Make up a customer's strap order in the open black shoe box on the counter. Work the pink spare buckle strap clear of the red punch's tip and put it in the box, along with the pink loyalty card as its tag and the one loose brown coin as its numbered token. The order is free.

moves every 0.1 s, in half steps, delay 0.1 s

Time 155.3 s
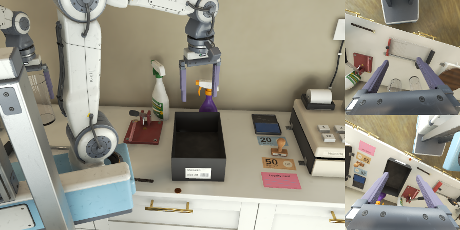C533 R516612440500600500403500475080e454532405 L385627469500600500403500475080e365536404

hold
R504504501500504500500
R513510502500508500500
R530522502500518500500
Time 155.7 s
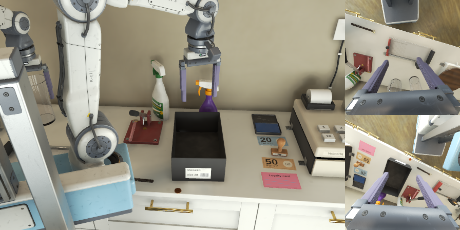C533 R516612440500600500403500475080e454532405 L385627469500600500403500475080e365536404

R550536504500528500500
R565548505500538500500
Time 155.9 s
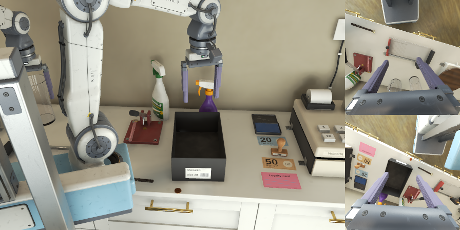C533 R518614441500600500402500479080e456533406 L385627469500600500403500475080e365536404

R574556506500544500500
R578560507500548500500
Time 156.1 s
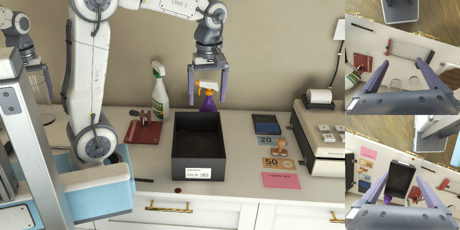C533 R523617441500600500401500489080e461533409 L385627469500600500403500475080e365536404

R580560506500548500500
R580560506499550498500
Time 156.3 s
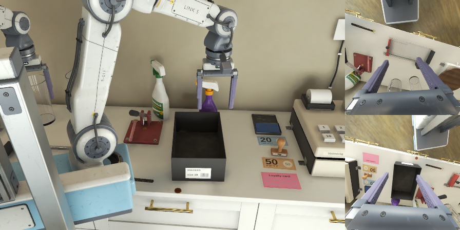C533 R530622441499600500400499503080e467535412 L385627469500600500403500475080e365536404

R580560506499548498500
R578560507499548498500
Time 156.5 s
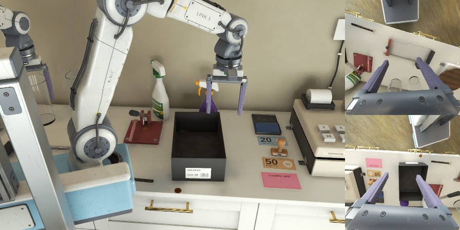C533 R537627442499600500402499518080e475538414 L385627469500600500403500475080e365536404

R581560508501548497500
R581560508502548499500
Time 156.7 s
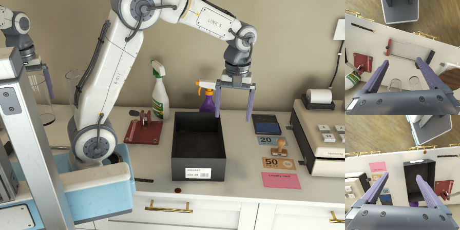C533 R544633442500600500405500531080e481541416 L385627469500600500403500475080e365536404

R580560506500548500500
R580560506500548500500
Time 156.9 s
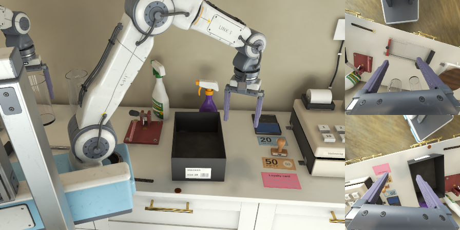C533 R550638443500600500411500545080e488545418 L385627469500600500403500475080e365536404

R578562507499548498500
R578562507499550498500
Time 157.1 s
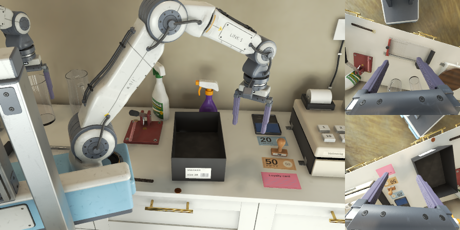C533 R557643444499600500418499557080e495550420 L385627469500600500403500475080e365536404

R574566506499550498500
R570568506501548497500
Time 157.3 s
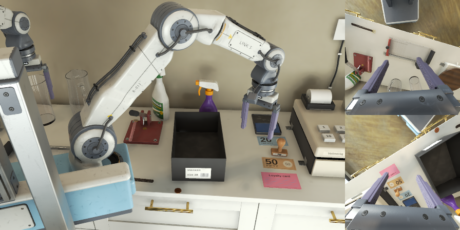C533 R564648444499600500427500568080e501555421 L385627469500600500403500475080e365536404

R568572506501548497500
R563576506502548499500
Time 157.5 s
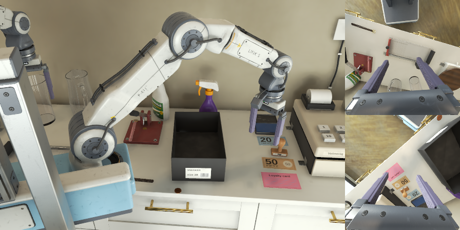C533 R570654445500600500438500578080e507561423 L385627469500600500403500475080e365536404

R559580505500548500500
R553584505500548500500
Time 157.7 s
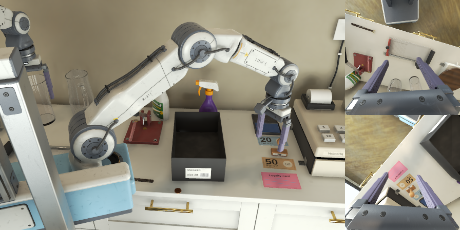C533 R576660445500600500449500586080e512568424 L385627469500600500403500475080e365536404

R548588505499548498500
R544594504499548498500
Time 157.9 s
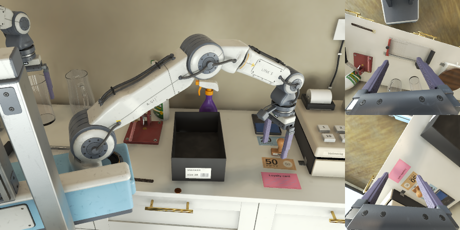C533 R580667446499600500462500593080e516576424 L385627469500600500403500475080e365536404

R539598503499548498500
R532598502502546499500
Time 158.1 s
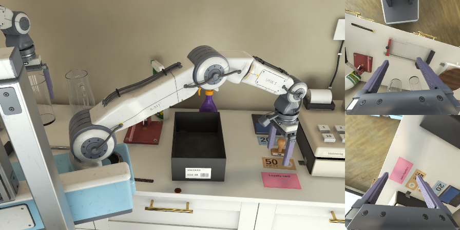C533 R584675446500600500476500597080e520583425 L385627469500600500403500475080e365536404

R528594501502542499500
R522580501502536499500
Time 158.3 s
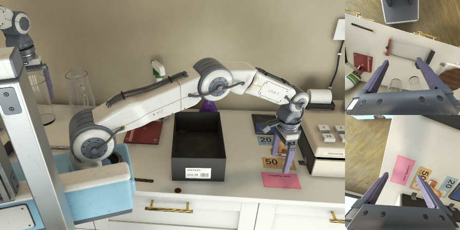C533 R587684446500600500490500599080e523592426 L385627469500600500403500475080e365536404

R515562501499528498500
R509540501499518498500
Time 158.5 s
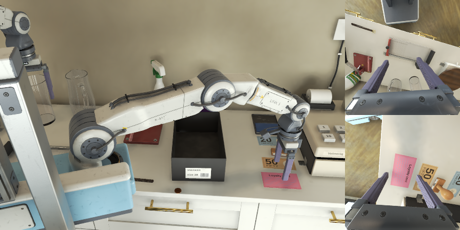C533 R589691446499600500501500600080e525600426 L385627469500600500403500475080e365536404

R504524501499510498500
R503512501500506500500
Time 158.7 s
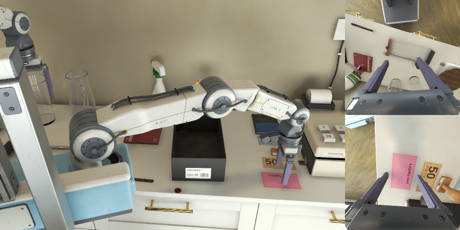C533 R590695446500600500508500600080e525604426 L385627469500600500403500475080e365536404

hold
hold
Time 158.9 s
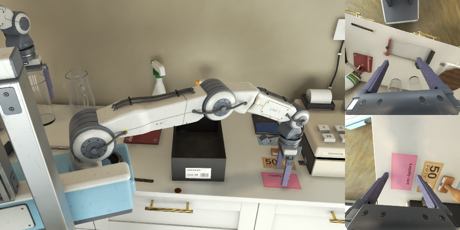C533 R590697446500600500510500600080e525605426 L385627469500600500403500475080e365536404

hold
R500502500
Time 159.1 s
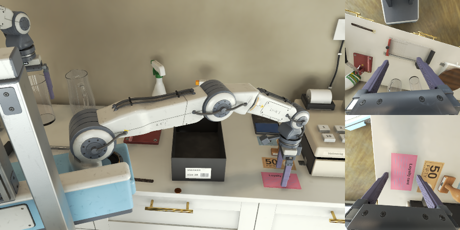C533 R591697446500600500511500599080e526606426 L385627469500600500403500475080e365536404

R502508499
R502516499
R502524499
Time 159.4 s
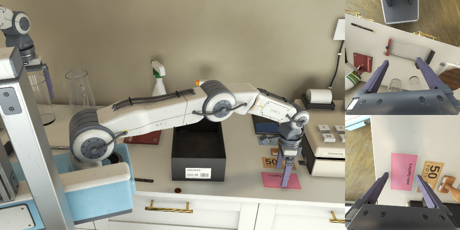C533 R591697446500600500510500599080e526606426 L385627469500600500403500475080e365536404

R502526499
R503524501
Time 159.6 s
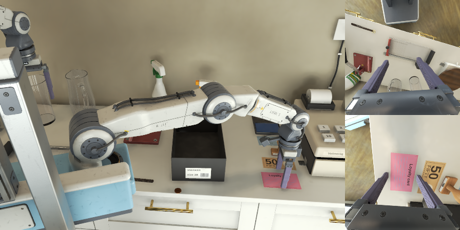C533 R591699446500600500510500599080e526608426 L385627469500600500403500475080e365536404

R500520500
R500512500
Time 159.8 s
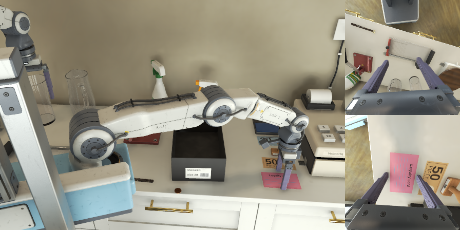C533 R591701446500600500510500599080e526611426 L385627469500600500403500475080e365536404

hold
hold
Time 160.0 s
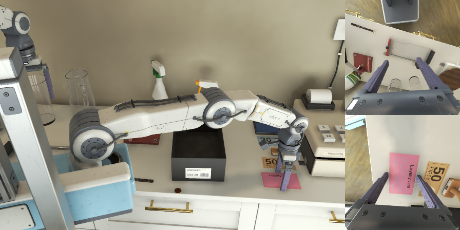C533 R591702446500600500510500599080e526612426 L385627469500600500403500475080e365536404

R500504500500502500492
hold
hold
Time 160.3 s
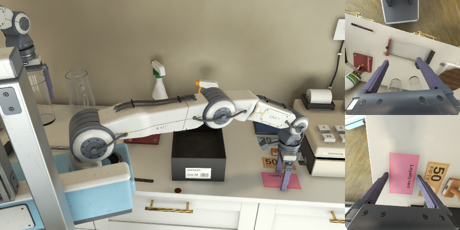C533 R591702446500600500511500599080e526612426 L385627469500600500403500475080e365536404

R500504500500500500500
hold
hold
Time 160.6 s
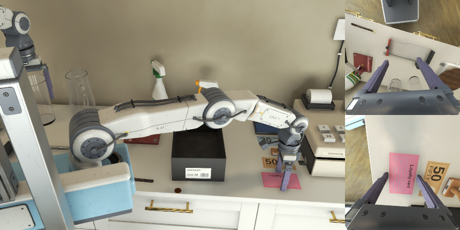C533 R591702446500600500511500599080e526612426 L385627469500600500403500475080e365536404

hold
hold
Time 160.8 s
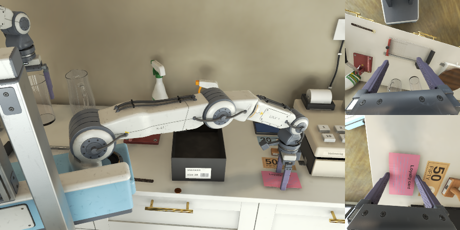C533 R591702446500600500511500599072e526612426 L385627469500600500403500475080e365536404

hold
hold
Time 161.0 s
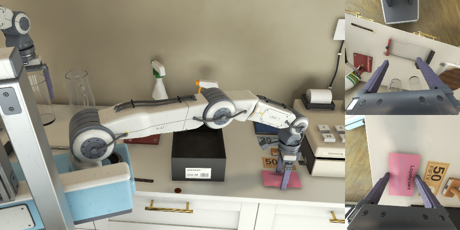C533 R591702446500600500511500599072e526612426 L385627469500600500403500475080e365536404

R499490498
R499472498
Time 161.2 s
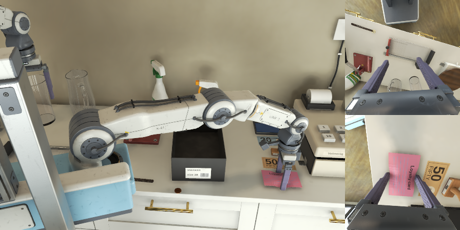C533 R591702446500600500511500599072e526612426 L385627469500600500403500475080e365536404

R500436500
R498406501
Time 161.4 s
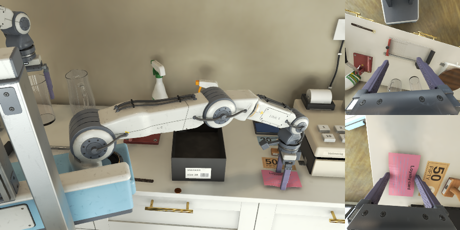C533 R591701446500600500511500599072e526610426 L385627469500600500403500475080e365536404

R494384502
R486374507
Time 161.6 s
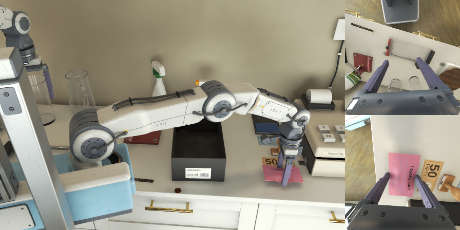C533 R591694446500600500511500599072e525604426 L385627469500600500403500475080e365536404

R465376516
R442390528500498500500
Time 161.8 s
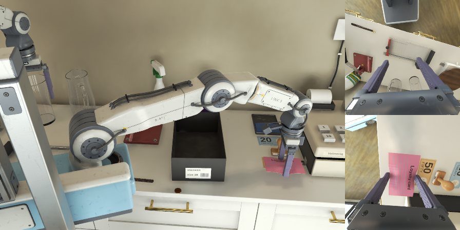C533 R590684447500600500511500599072e524596426 L385627469500600500403500475080e365536404

R414418540
R397446550
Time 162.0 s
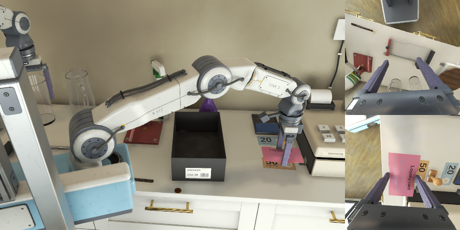C533 R586674449500600500511500599072e520586427 L385627469500600500403500475080e365536404

R384474555501498502500
R378490557501496502500
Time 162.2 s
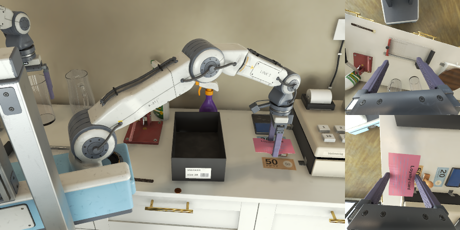C533 R578668453501600500510500599072e515576428 L385627469500600500403500475080e365536404

R376500557
R377502559
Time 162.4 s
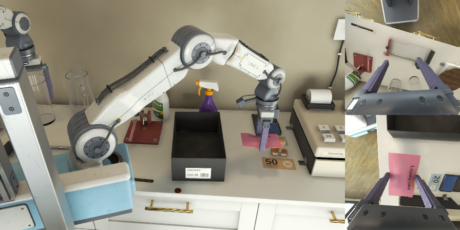C533 R568667458500600500509500600072e509568431 L385627469500600500403500475080e365536404

R377504559498498501500
R376504557
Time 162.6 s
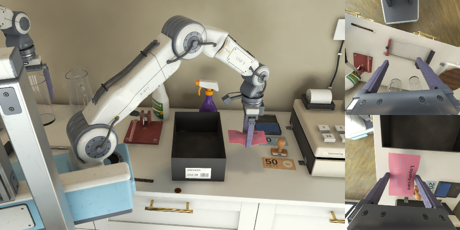C533 R558667463500600500508500600072e504563433 L385627469500600500403500475080e365536404

R376504557500496500500
R378502557
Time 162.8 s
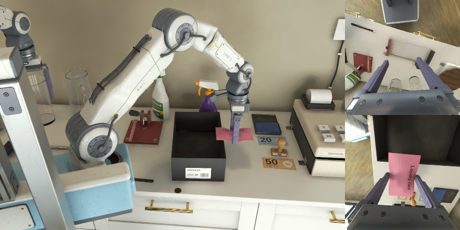C533 R547667468501600500508500600072e498559436 L385627469500600500403500475080e365536404

R382502557501496502500
R391502552
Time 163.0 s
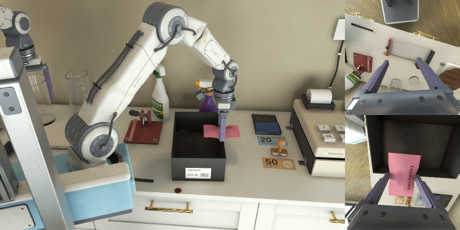C533 R537668473501600500507500600072e493556438 L385627469500600500403500475080e365536404

R412502541
R438502530
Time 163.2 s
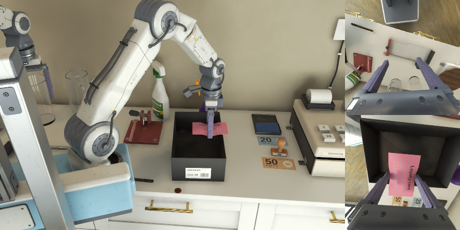C533 R527668478500600500506500600072e488554441 L385627469500600500403500475080e365536404

R465502516
hold
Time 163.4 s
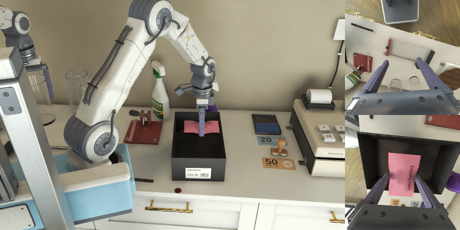C533 R521668481500600500506500600072e485553442 L385627469500600500403500475080e365536404

hold
hold
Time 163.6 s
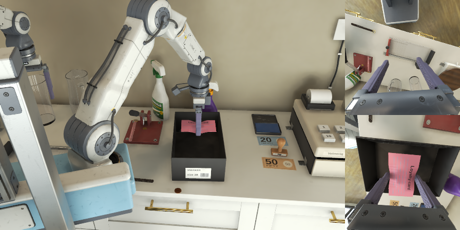C533 R519668482500600500506500600072e484553443 L385627469500600500403500475080e365536404

hold
R500510500
R500526500
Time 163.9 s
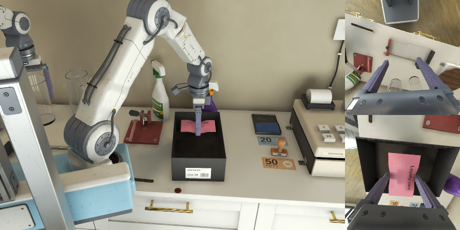C533 R519668482500600500506500600072e484553443 L385627469500600500403500475080e365536404

R500554500
R500580500
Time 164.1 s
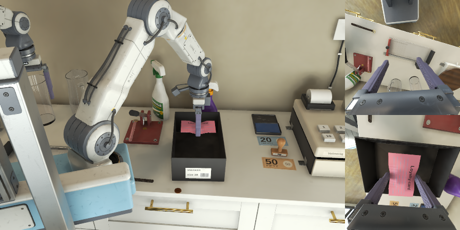C533 R519670482500600500506500600072e485554444 L385627469500600500403500475080e365536404

R500602500
R500614500
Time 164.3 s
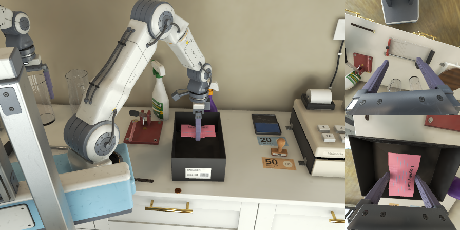C533 R519676482500600500506500600072e487557446 L385627469500600500403500475080e365536404

R500610500
R500600500
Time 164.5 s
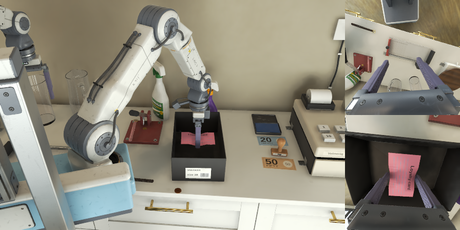C533 R519685482500600500506500600072e490563450 L385627469500600500403500475080e365536404

R499576498
R499552498
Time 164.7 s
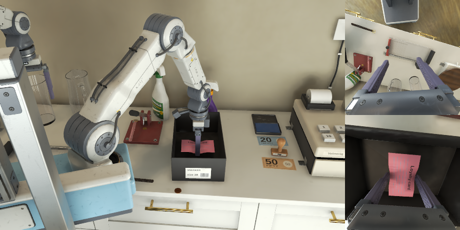C533 R519694482500600500506500600072e493569453 L385627469500600500403500475080e365536404

R500526500
R500512500
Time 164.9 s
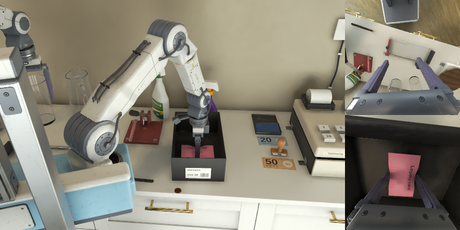C533 R519700482500600500506500600072e495572455 L385627469500600500403500475080e365536404

hold
hold
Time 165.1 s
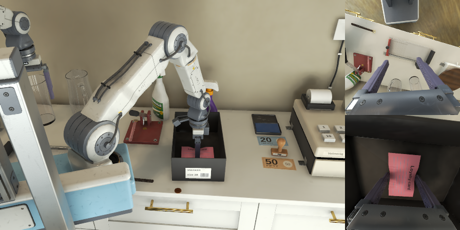C533 R519701482500600500506500600072e495574455 L385627469500600500403500475080e365536404

hold
R500498500500500500508
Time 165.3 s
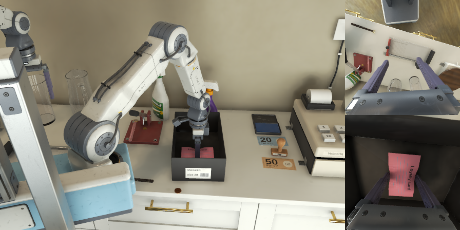C533 R519701482500600500506500600072e495574455 L385627469500600500403500475080e365536404

hold
hold
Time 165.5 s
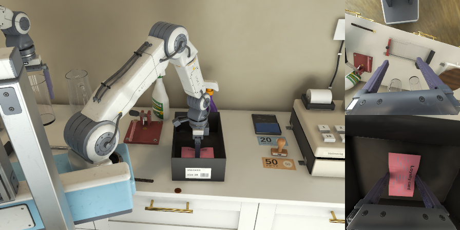C533 R519701482500600500506500600080e495574455 L385627469500600500403500475080e365536404

hold
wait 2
R500486500500496500500
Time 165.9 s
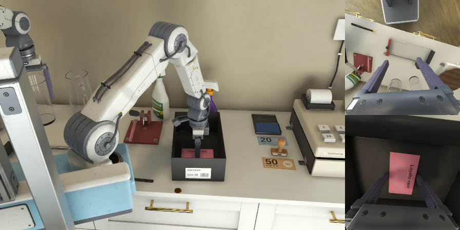C533 R519701482500600500506500600080e495574455 L385627469500600500403500475080e365536404

R500470500500490500500
R500438500500480500500
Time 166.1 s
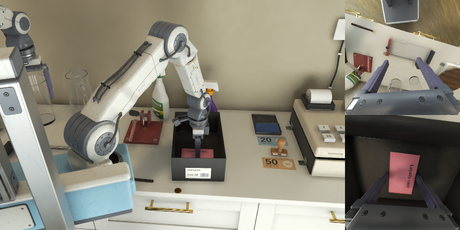C533 R519700482500600500505500600080e495573455 L385627469500600500403500475080e365536404

R499410498500472500500
R499388496500464500500
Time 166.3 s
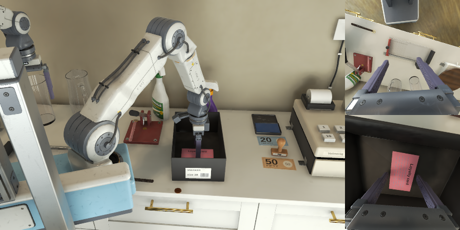C533 R519695482500600500498500600080e494570454 L385627469500600500403500475080e365536404

R496380489500458500500
R494388477500456500500
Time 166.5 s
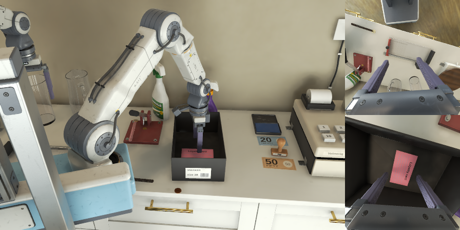C533 R519685482500600500488500599080e491564450 L385627469500600500403500475080e365536404

R489404462500454500500
R484424446498454501500
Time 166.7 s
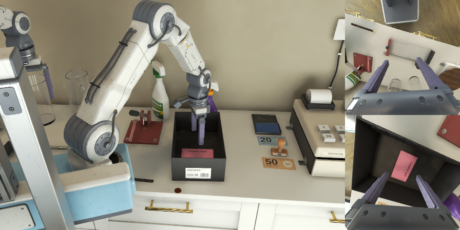C533 R519675480500600500475500597080e487557446 L385627469500600500403500475080e365536404

R479440433498454501500
R475458420498454501500
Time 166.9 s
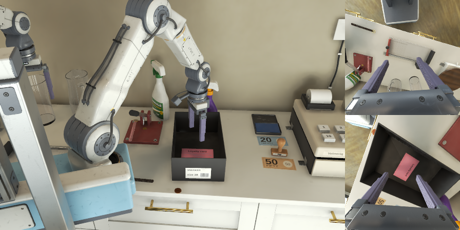C533 R517669475500600500462500592080e484552441 L385627469500600500403500475080e365536404

R473470408500454500500
R471482402500454500500
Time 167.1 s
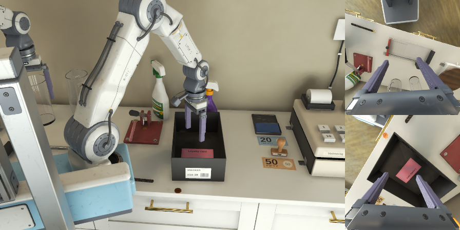C533 R515665468500600500449500586080e481547436 L385627469500600500403500475080e365536404

R469490398500454500500
R469500405498454501500
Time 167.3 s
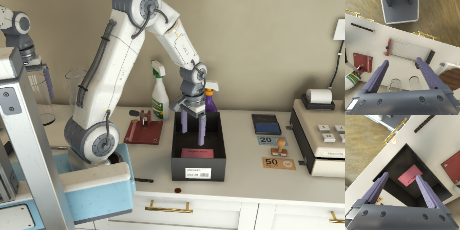C533 R512664460500600501438500579080e478544430 L385627469500600500403500475080e365536404

R469510411498454501500
R471524421498454501500
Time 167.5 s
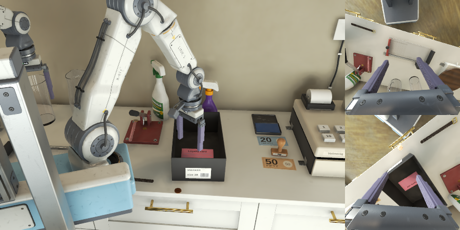C533 R510664452500600500428500570080e476541426 L385627469500600500403500475080e365536404

R472536431500454500500
R472552444500454500500
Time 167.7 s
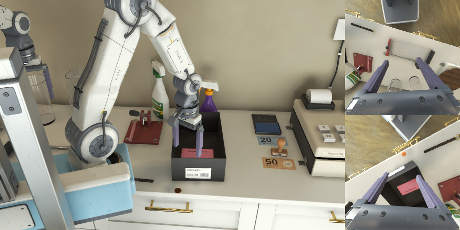C533 R507666445500600500419500559080e476540423 L385627469500600500403500475080e365536404

R474566454500454500500
R476582468498452501500
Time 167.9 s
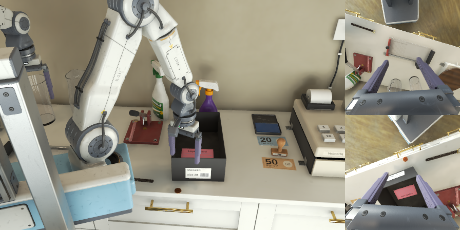C533 R505671440500600501412500548080e477540422 L385627469500600500403500475080e365536404

R478594478498454501500
R479596488500458500500
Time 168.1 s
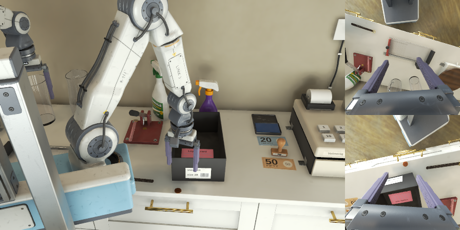C533 R503678438500600500406500535080e482543424 L385627469500600500403500475080e365536404

R481592494500462500500
R486574496499470498500
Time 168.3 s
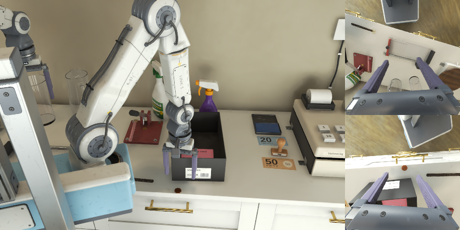C533 R501686437499600500403500523080e489549429 L385627469500600500403500475080e365536404

R489554499500478500500
R494534500
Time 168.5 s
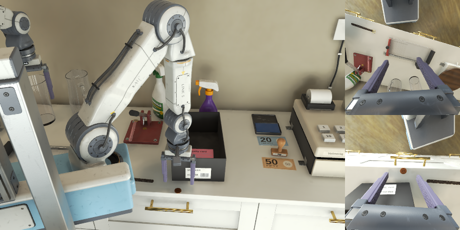C533 R500693437500600500401500514080e495555433 L385627469500600500403500475080e365536404

R496520499502494499500
hold
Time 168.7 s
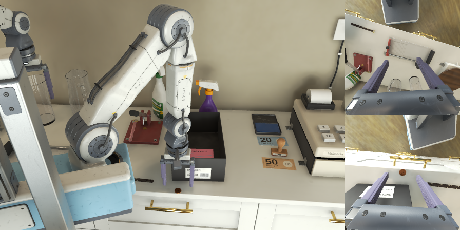C533 R499695437500600500401500511080e497558435 L385627469500600500403500475080e365536404

hold
hold
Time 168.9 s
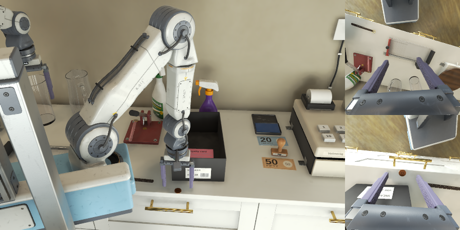C533 R499696437500600500401500510080e498559436 L385627469500600500403500475080e365536404

hold
R499508498500500500462
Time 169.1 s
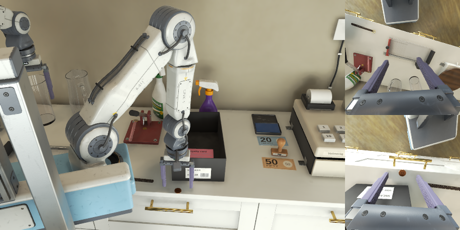C533 R499696437500600500401500510080e498559435 L385627469500600500403500475080e365536404

R499518498
R499526498
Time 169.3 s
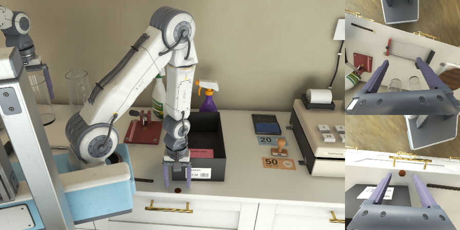C533 R499697436500600500401500510047e498559436 L385627469500600500403500475080e365536404

R499528498
R500526500
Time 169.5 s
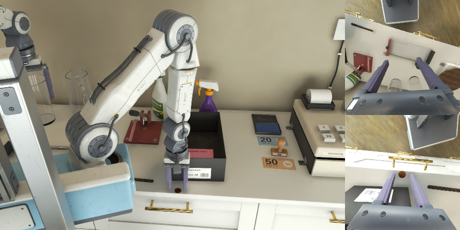C533 R499699436500600500401500510042e500561437 L385627469500600500403500475080e365536404

R500522500
R500514500
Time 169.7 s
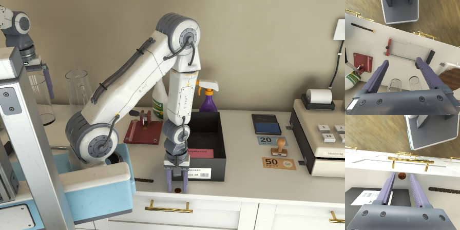C533 R499701436500600500401500510042e502564438 L385627469500600500403500475080e365536404

hold
hold
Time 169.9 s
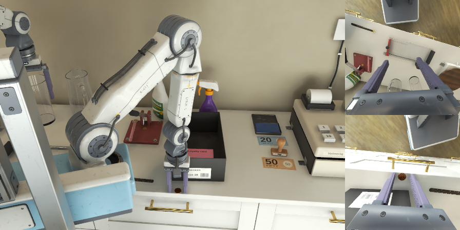C533 R499702436500600500401500510042e502565438 L385627469500600500403500475080e365536404

hold
R500504500500500500460
R500504500500500500460
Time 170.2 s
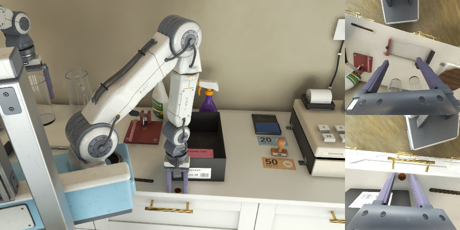C533 R499702436500600500401500510042e503565438 L385627469500600500403500475080e365536404

R500504500500500500460
hold
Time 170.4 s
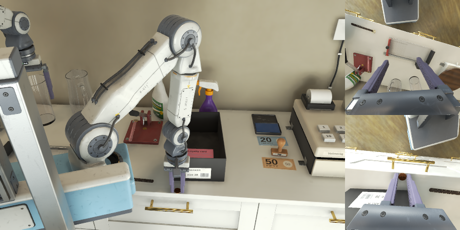C533 R499702436500600500401500510023e502565438 L385627469500600500403500475080e365536404

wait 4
R500490500
R503470501500498500500
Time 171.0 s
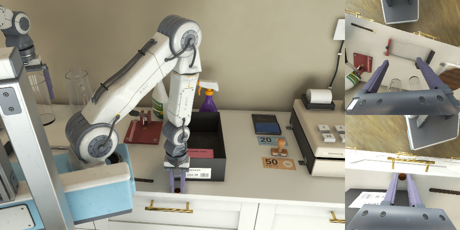C533 R499702436500600500401500510023e502565438 L385627469500600500403500475080e365536404

R501436502
R501406504
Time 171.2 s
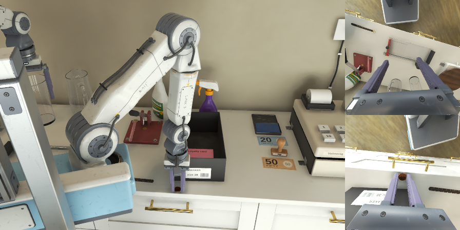C533 R499700436500600500401500510023e501564438 L385627469500600500403500475080e365536404

R504384505500498500500
R508374510
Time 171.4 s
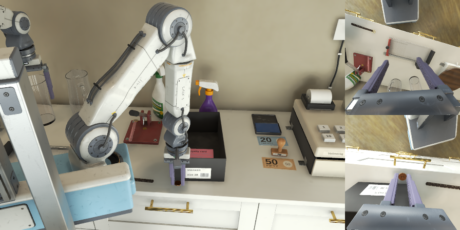C533 R499691437500600500400500510023e496557434 L385627469500600500403500475080e365536404

R519378530500498500500
R533392552498496501500
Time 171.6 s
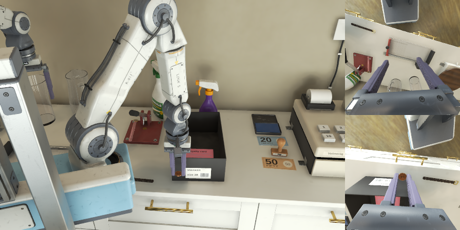C533 R500680438500600500400500509023e487548429 L385627469500600500403500475080e365536404

R550424578
R564454594
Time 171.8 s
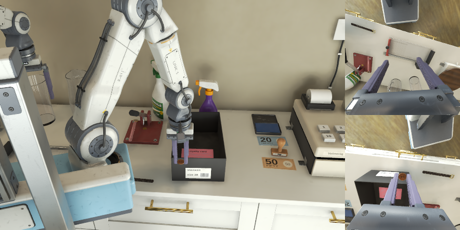C533 R503672442500600500400500508023e479542425 L385627469500600500403500475080e365536404

R569482603501496502500
R566498600
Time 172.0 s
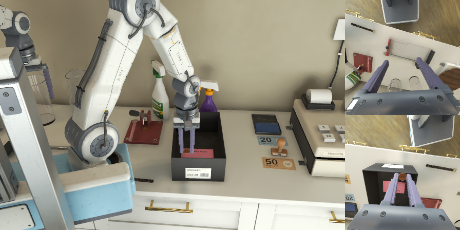C533 R509668451500600499400500507023e478542426 L385627469500600500403500475080e365536404

R553506579
R537506557
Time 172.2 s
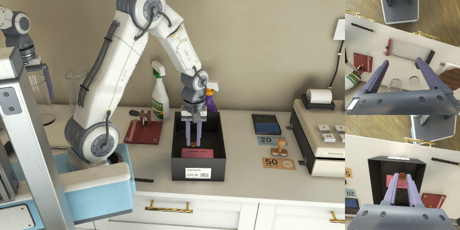C533 R515668459499600499400499506023e481545430 L385627469500600500403500475080e365536404

R521504531
hold
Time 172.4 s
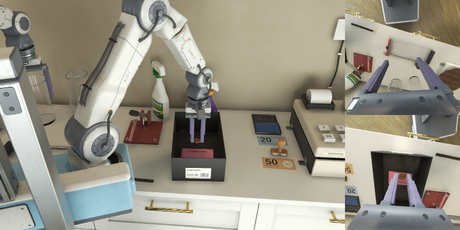C533 R518669463499600500400499506023e483547433 L385627469500600500403500475080e365536404

hold
hold
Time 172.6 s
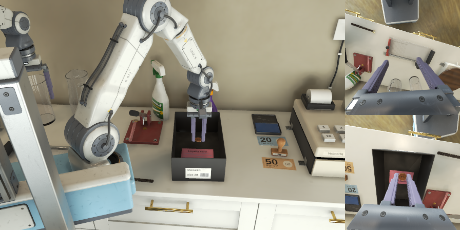C533 R518669464500600500400500506023e484548434 L385627469500600500403500475080e365536404

hold
R500510500
R500526500
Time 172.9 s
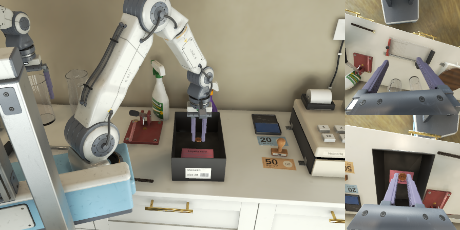C533 R518669464500600500400500506023e484548434 L385627469500600500403500475080e365536404

R500554500
R500578500
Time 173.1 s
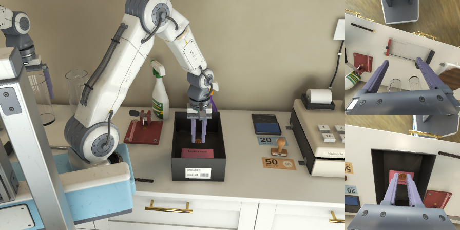C533 R518671464500600500400500506023e485549435 L385627469500600500403500475080e365536404

R500600500
R500612500
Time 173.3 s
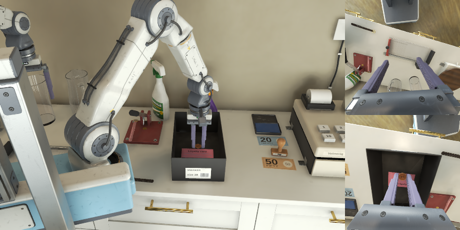C533 R519678464499600500400499506023e488552437 L385627469500600500403500475080e365536404

R500610500
R499598498
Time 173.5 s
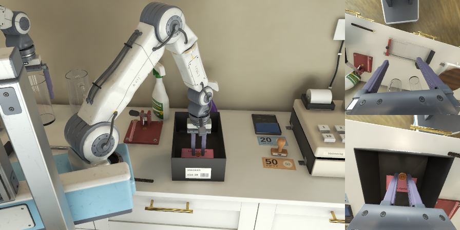C533 R519688465499600500400499506023e492558441 L385627469500600500403500475080e365536404

R499574498
R500550500
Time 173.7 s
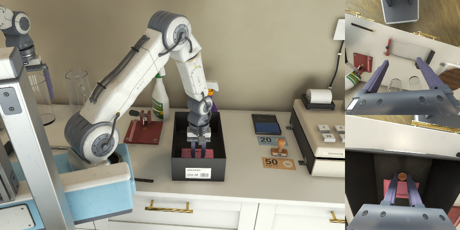C533 R518696464499600500400499506023e496564445 L385627469500600500403500475080e365536404

R500526500
hold
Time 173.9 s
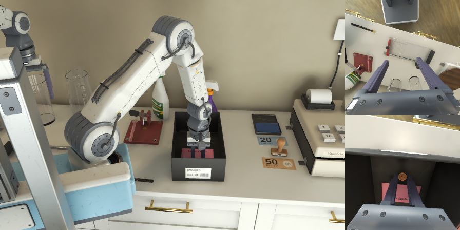C533 R519700464500600500400500506023e498568447 L385627469500600500403500475080e365536404

hold
hold
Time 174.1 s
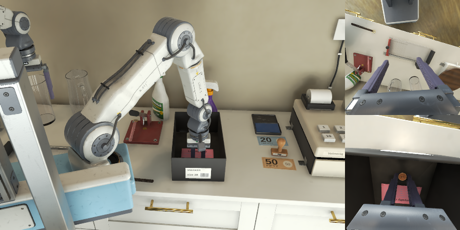C533 R519701464500600500400500506023e499569447 L385627469500600500403500475080e365536404

R500500500500500500512
hold
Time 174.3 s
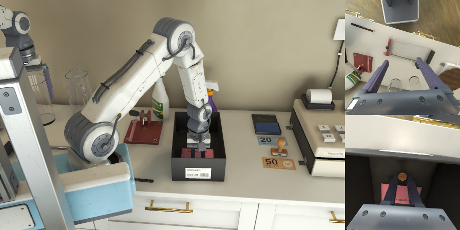C533 R518701464500600500400500506025e499569447 L385627469500600500403500475080e365536404

hold
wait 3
R500484500500500500496
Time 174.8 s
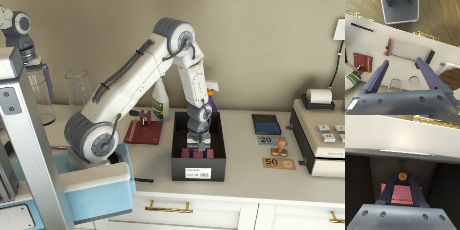C533 R519701464500600500400500506035e499569447 L385627469500600500403500475080e365536404

R498466501
R498432501
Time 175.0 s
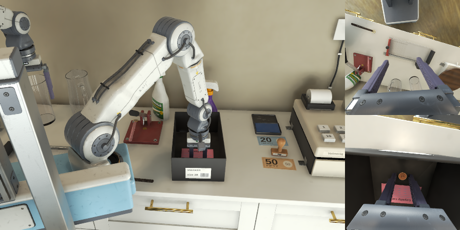C533 R519700464500600500400500506031e499568447 L385627469500600500403500475080e365536404

R496404501
R490380508
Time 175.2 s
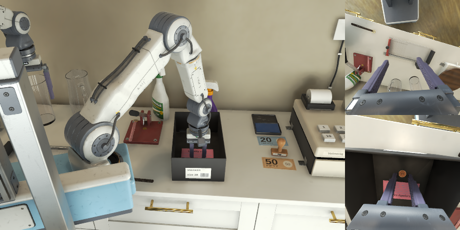C533 R518694465500600500400500506031e497565445 L385627469500600500403500475080e365536404

R481372517
R463376534
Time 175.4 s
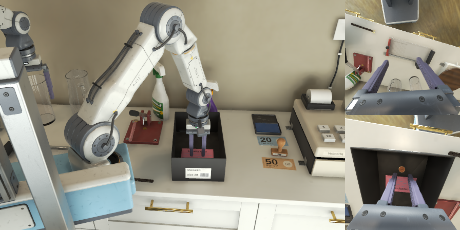C533 R518684465500600500400500506031e492558442 L385627469500600500403500475080e365536404

R443390549
R423414567
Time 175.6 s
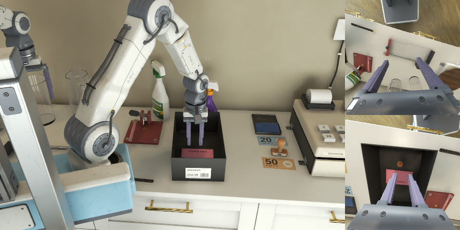C533 R514673468500600500400500506031e485551438 L385627469500600500403500475080e365536404

R411436579
R403458586
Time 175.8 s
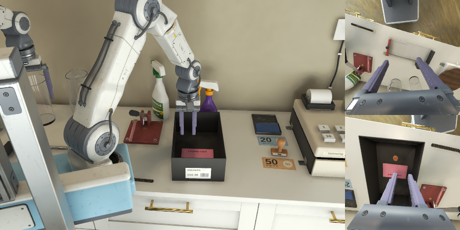C533 R508666474500600500400500506031e479547437 L385627469500600500403500475080e365536404

R398472590
R394482591
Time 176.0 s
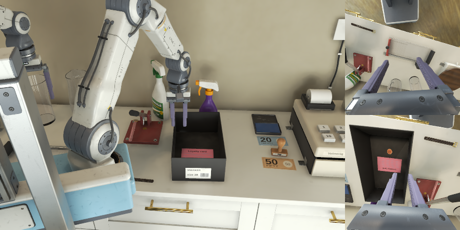C533 R500662482500600500400500506031e473545439 L385627469500600500403500475080e365536404

R395484593
R395486593
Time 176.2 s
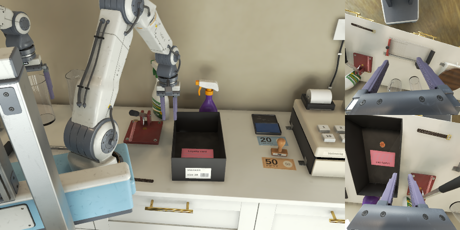C533 R491661490500600500400500506031e468546442 L385627469500600500403500475080e365536404

R395486593
R395486593
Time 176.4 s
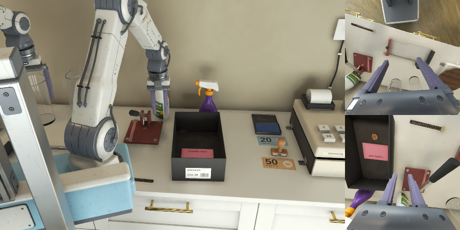C533 R482660498500600500400500506031e464547445 L385627469500600500403500475080e365536404

R395486593
R395494593
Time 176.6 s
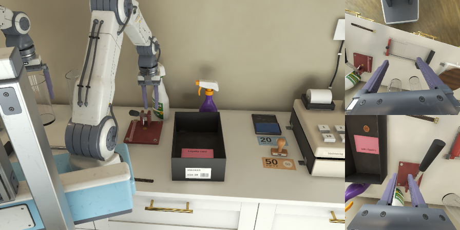C533 R473658506500600500400500506031e460548449 L385627469500600500403500475080e365536404

R396508591
R406536583
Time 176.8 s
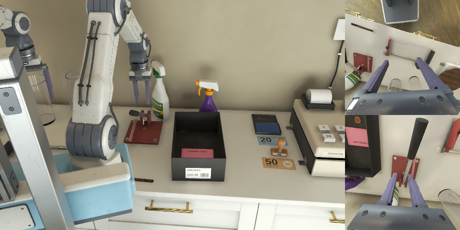C533 R464658514500600500400500506031e456551454 L385627469500600500403500475080e365536404

R421568572
R446600552
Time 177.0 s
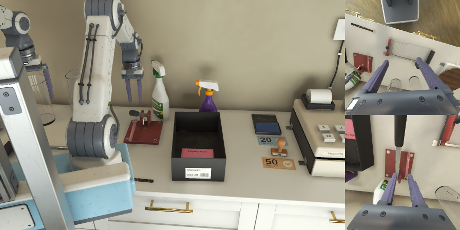C533 R455663522500600499400500506031e451558462 L385627469500600500403500475080e365536404

R469620534
R488624515
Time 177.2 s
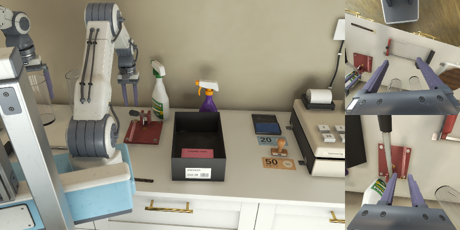C533 R452673526500600499400500506031e449565468 L385627469500600500403500475080e365536404

R498616505
R501594502
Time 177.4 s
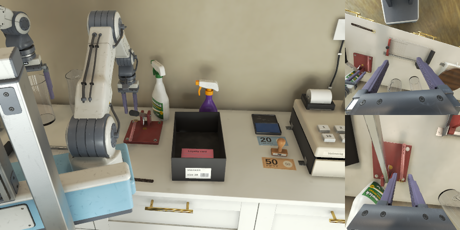C533 R451681527500600499400500506031e449568470 L385627469500600500403500475080e365536404

R503568501
R502542499
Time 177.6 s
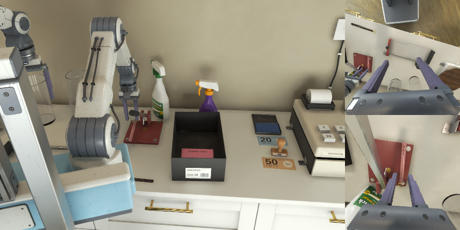C533 R451689527500600499400500506031e449573473 L385627469500600500403500475080e365536404

R502524499
hold
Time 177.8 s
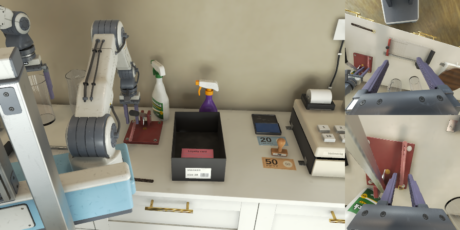C533 R451692527500600500400500506031e450576475 L385627469500600500403500475080e365536404

hold
hold
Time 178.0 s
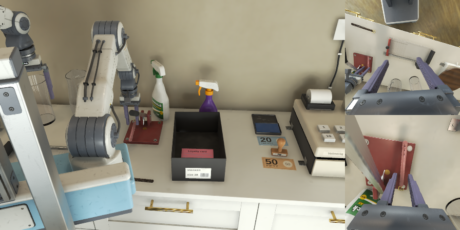C533 R451693527500600500400500506031e450577475 L385627469500600500403500475080e365536404

hold
R500508500
R500518500
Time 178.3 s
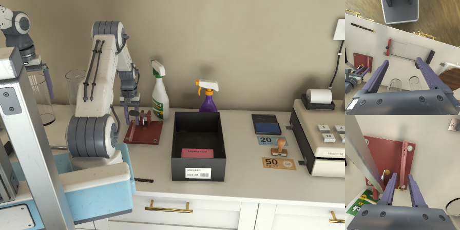C533 R451693527500600500400500506031e450577475 L385627469500600500403500475080e365536404

R500526500
R500528500
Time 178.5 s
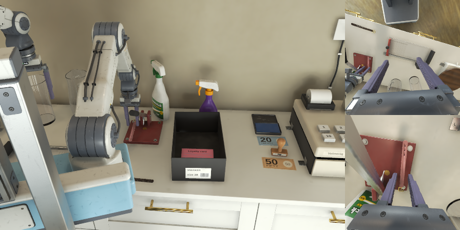C533 R452695527500600500400500506031e450578476 L385627469500600500403500475080e365536404

R500526500
R499522498
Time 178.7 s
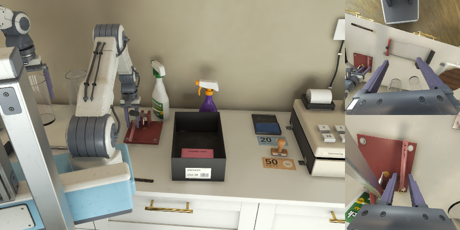C533 R452697527500600500400500506031e450579476 L385627469500600500403500475080e365536404

R500514500
hold
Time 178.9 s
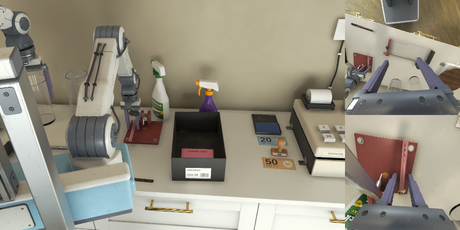C533 R452699527500600500400500506031e450581477 L385627469500600500403500475080e365536404

R500504500
hold
hold
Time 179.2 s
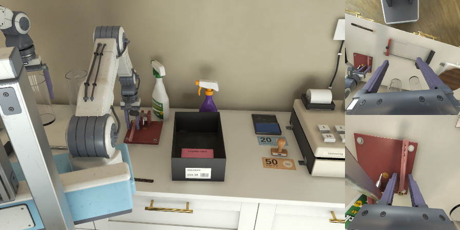C533 R452699527500600500400500506031e450581477 L385627469500600500403500475080e365536404

R500504500500500500470
hold
hold
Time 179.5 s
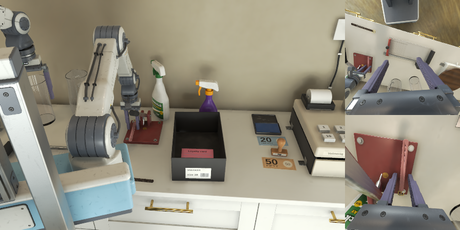C533 R452699527500600500400500506029e450581477 L385627469500600500403500475080e365536404

hold
hold
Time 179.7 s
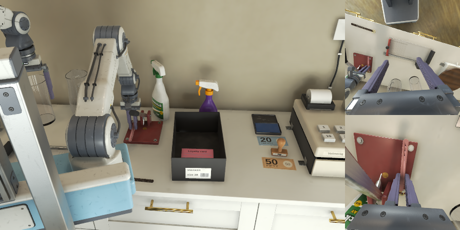C533 R451699527500600500400500506013e450581477 L385627469500600500403500475080e365536404

hold
R501490497
R499470498
R500434500
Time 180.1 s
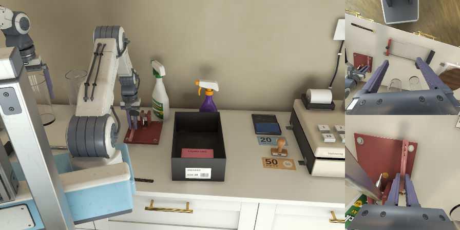C533 R452698527500600500400500506013e450581477 L385627469500600500403500475080e365536404

R498402501
R498380501
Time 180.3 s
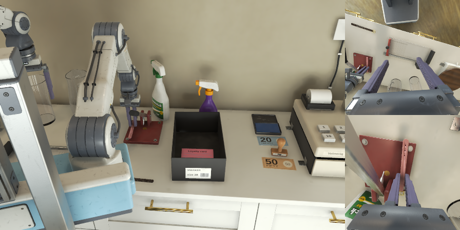C533 R452693527500600500400500506013e450578476 L385627469500600500403500475080e365536404

R496368499
R497362499
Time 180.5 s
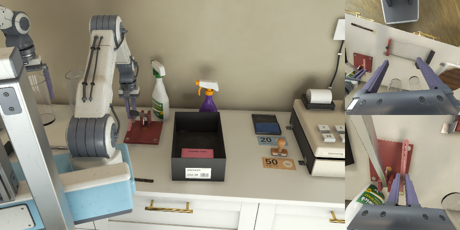C533 R451682527500600500400500506013e450572472 L385627469500600500403500475080e365536404

R501362497
R521368495
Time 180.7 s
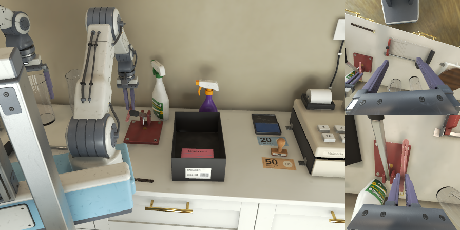C533 R451667527500600500400500506013e449562466 L385627469500600500403500475080e365536404

R545382491
R581414485
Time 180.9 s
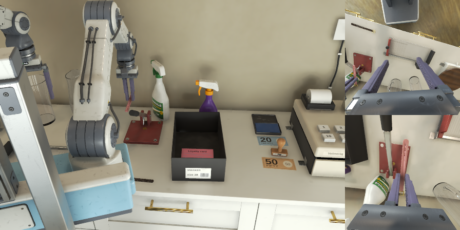C533 R453659526500600500400500506013e449560464 L385627469500600500403500475080e365536404

R609450477
R624484468
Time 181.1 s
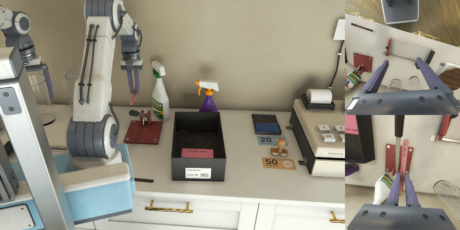C533 R460652525500600500400500506013e452556460 L385627469500600500403500475080e365536404

R630506460
R630520453
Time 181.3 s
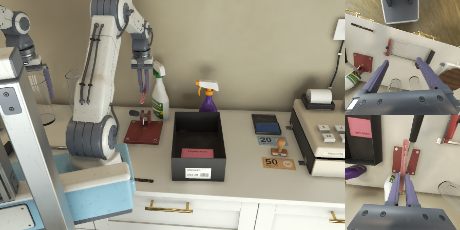C533 R471651522499600500400499506013e457555458 L385627469500600500403500475080e365536404

R625530446
R621536439
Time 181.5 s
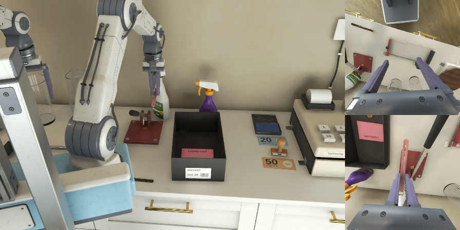C533 R482653518499600500400499506013e462554456 L385627469500600500403500475080e365536404

R618540436
R614544433
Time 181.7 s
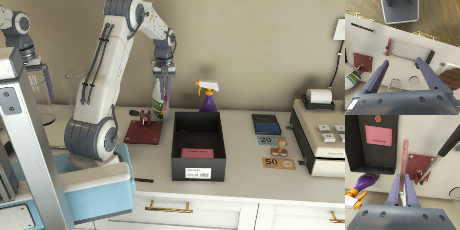C533 R494657511500600500400500506013e470555454 L385627469500600500403500475080e365536404

R613546434
R609544435
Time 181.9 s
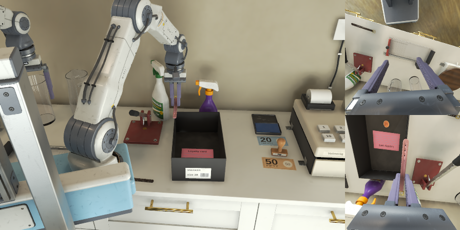C533 R501660507499600500400499506013e472555453 L385627469500600500403500475080e365536404

R602540440
R580532449
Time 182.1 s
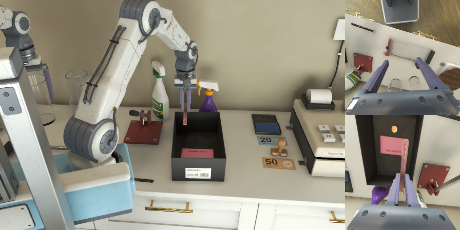C533 R511663502499600500400499506013e478556452 L385627469500600500403500475080e365536404

R557522463
R531512481
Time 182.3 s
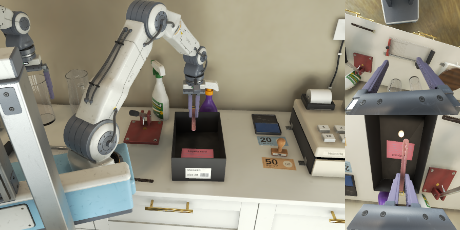C533 R517666497500600500400500506013e482558450 L385627469500600500403500475080e365536404

hold
hold
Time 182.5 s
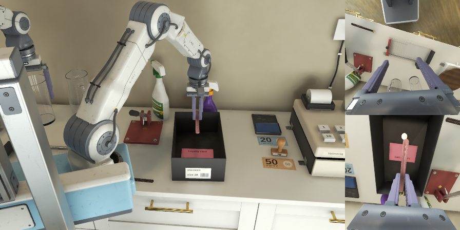C533 R520667496500600500400500506013e484559450 L385627469500600500403500475080e365536404

R500500500
hold
hold
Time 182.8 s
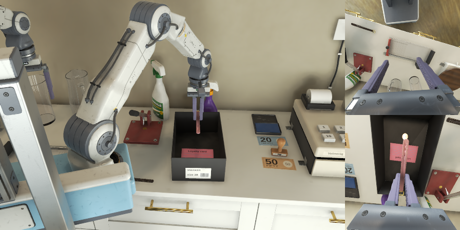C533 R520667496500600500400500506013e484559450 L385627469500600500403500475080e365536404

R500510500
R500526500
R500556500
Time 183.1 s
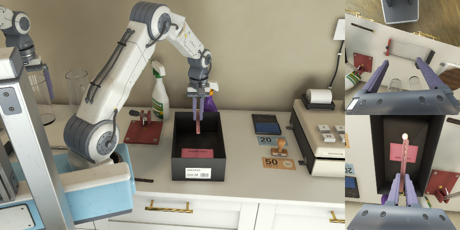C533 R520668496500600500400500506013e485559450 L385627469500600500403500475080e365536404

R499582498
R500606500
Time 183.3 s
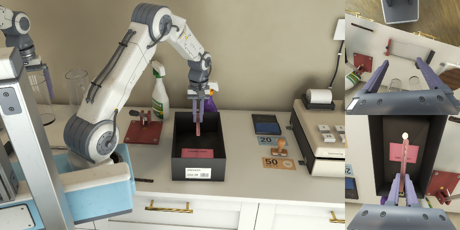C533 R520671496500600500400500506013e486561451 L385627469500600500403500475080e365536404

R500616500
R500612500
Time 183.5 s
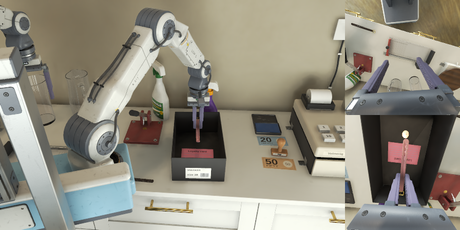C533 R520680496500600500400500506013e488565454 L385627469500600500403500475080e365536404

R500600500
R499576498
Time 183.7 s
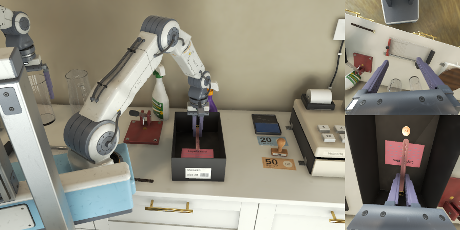C533 R520690496500600500400500506013e490571457 L385627469500600500403500475080e365536404

R499552498
R500528500
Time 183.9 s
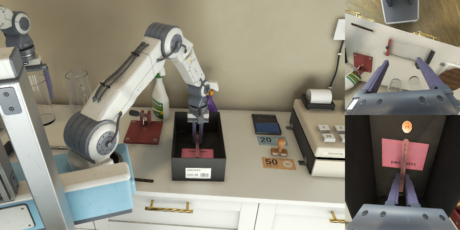C533 R520697496500600500400500506013e492576459 L385627469500600500403500475080e365536404

R500512500
hold
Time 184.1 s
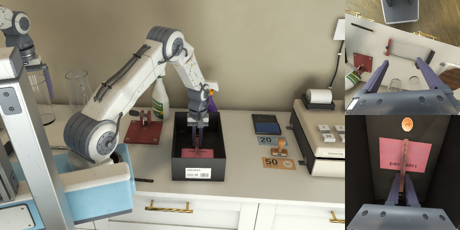C533 R520700495500600500400500506013e493578460 L385627469500600500403500475080e365536404

hold
R498500501500498500522
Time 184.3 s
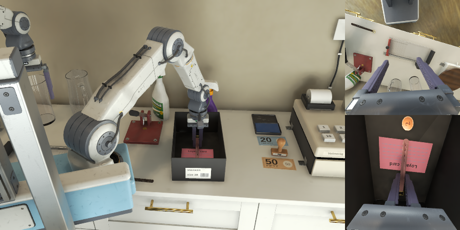C533 R520701496500600500400500506013e493579460 L385627469500600500403500475080e365536404

hold
hold
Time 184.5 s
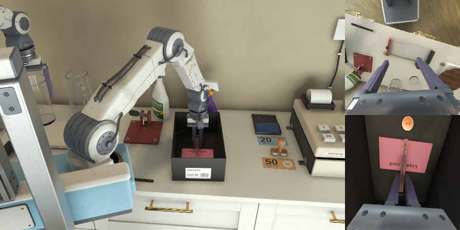C533 R520701496500600500400500506018e493579460 L385627469500600500403500475080e365536404

hold
hold
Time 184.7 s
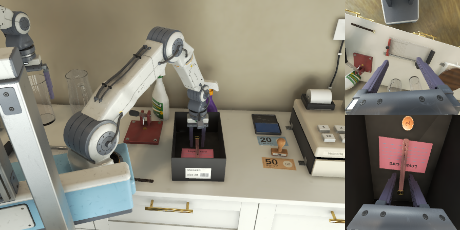C533 R520701496500600500400500505035e493579461 L385627469500600500403500475080e365536404

hold
R500484500
R500464500
R502430499
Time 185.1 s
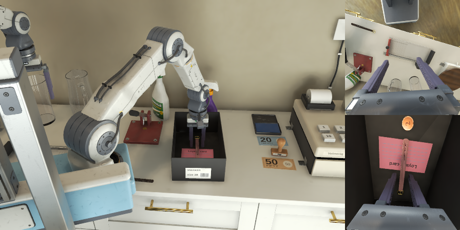C533 R520700496500600500400500505035e493578460 L385627469500600500403500475080e365536404

R502400499
R502376499
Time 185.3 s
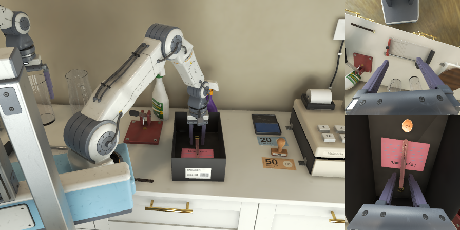C533 R520696496500600500400500505035e492575459 L385627469500600500403500475080e365536404

R504364499
R515362495
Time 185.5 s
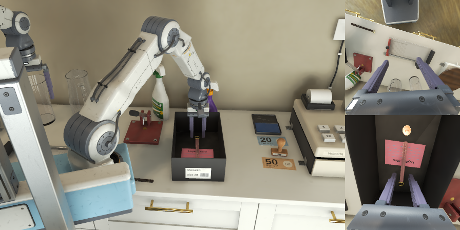C533 R520683496500600500400500505035e488565454 L385627469500600500403500475080e365536404

R531364491
R551376489
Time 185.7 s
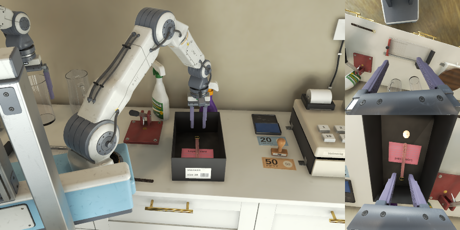C533 R521674496500600500400500505035e487562452 L385627469500600500403500475080e365536404

R563392487
R559420488
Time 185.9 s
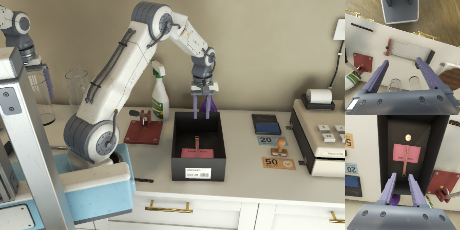C533 R525663495500600500400500505035e486558448 L385627469500600500403500475080e365536404

R547446490
R528470495
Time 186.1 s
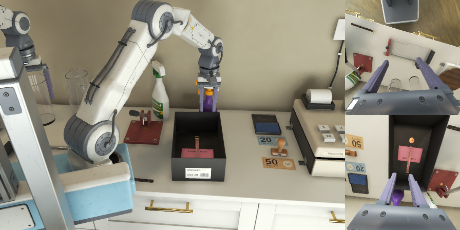C533 R530655493500600500400500505035e487557445 L385627469500600500403500475080e365536404

hold
hold
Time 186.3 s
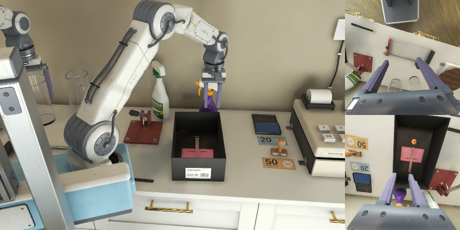C533 R533652493500600500400500505035e488557445 L385627469500600500403500475080e365536404

hold
hold
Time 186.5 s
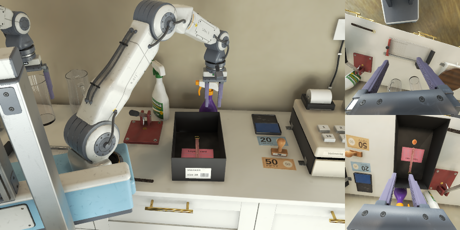C533 R534651493500600500400500505035e488557444 L385627469500600500403500475080e365536404

hold
hold
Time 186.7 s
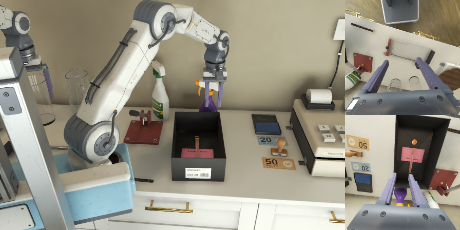C533 R534651493500600500400500505035e488557444 L385627469500600500403500475080e365536404

hold
hold
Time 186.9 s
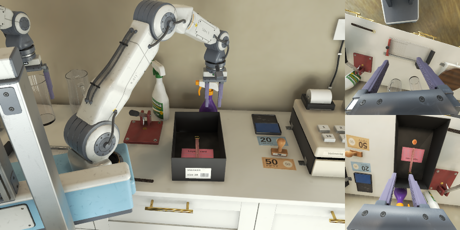C533 R534651493500600500400500505035e488557444 L385627469500600500403500475080e365536404

hold
hold
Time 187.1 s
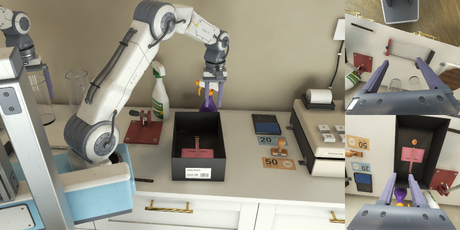C533 R534651493500600500400500505035e488557444 L385627469500600500403500475080e365536404

done
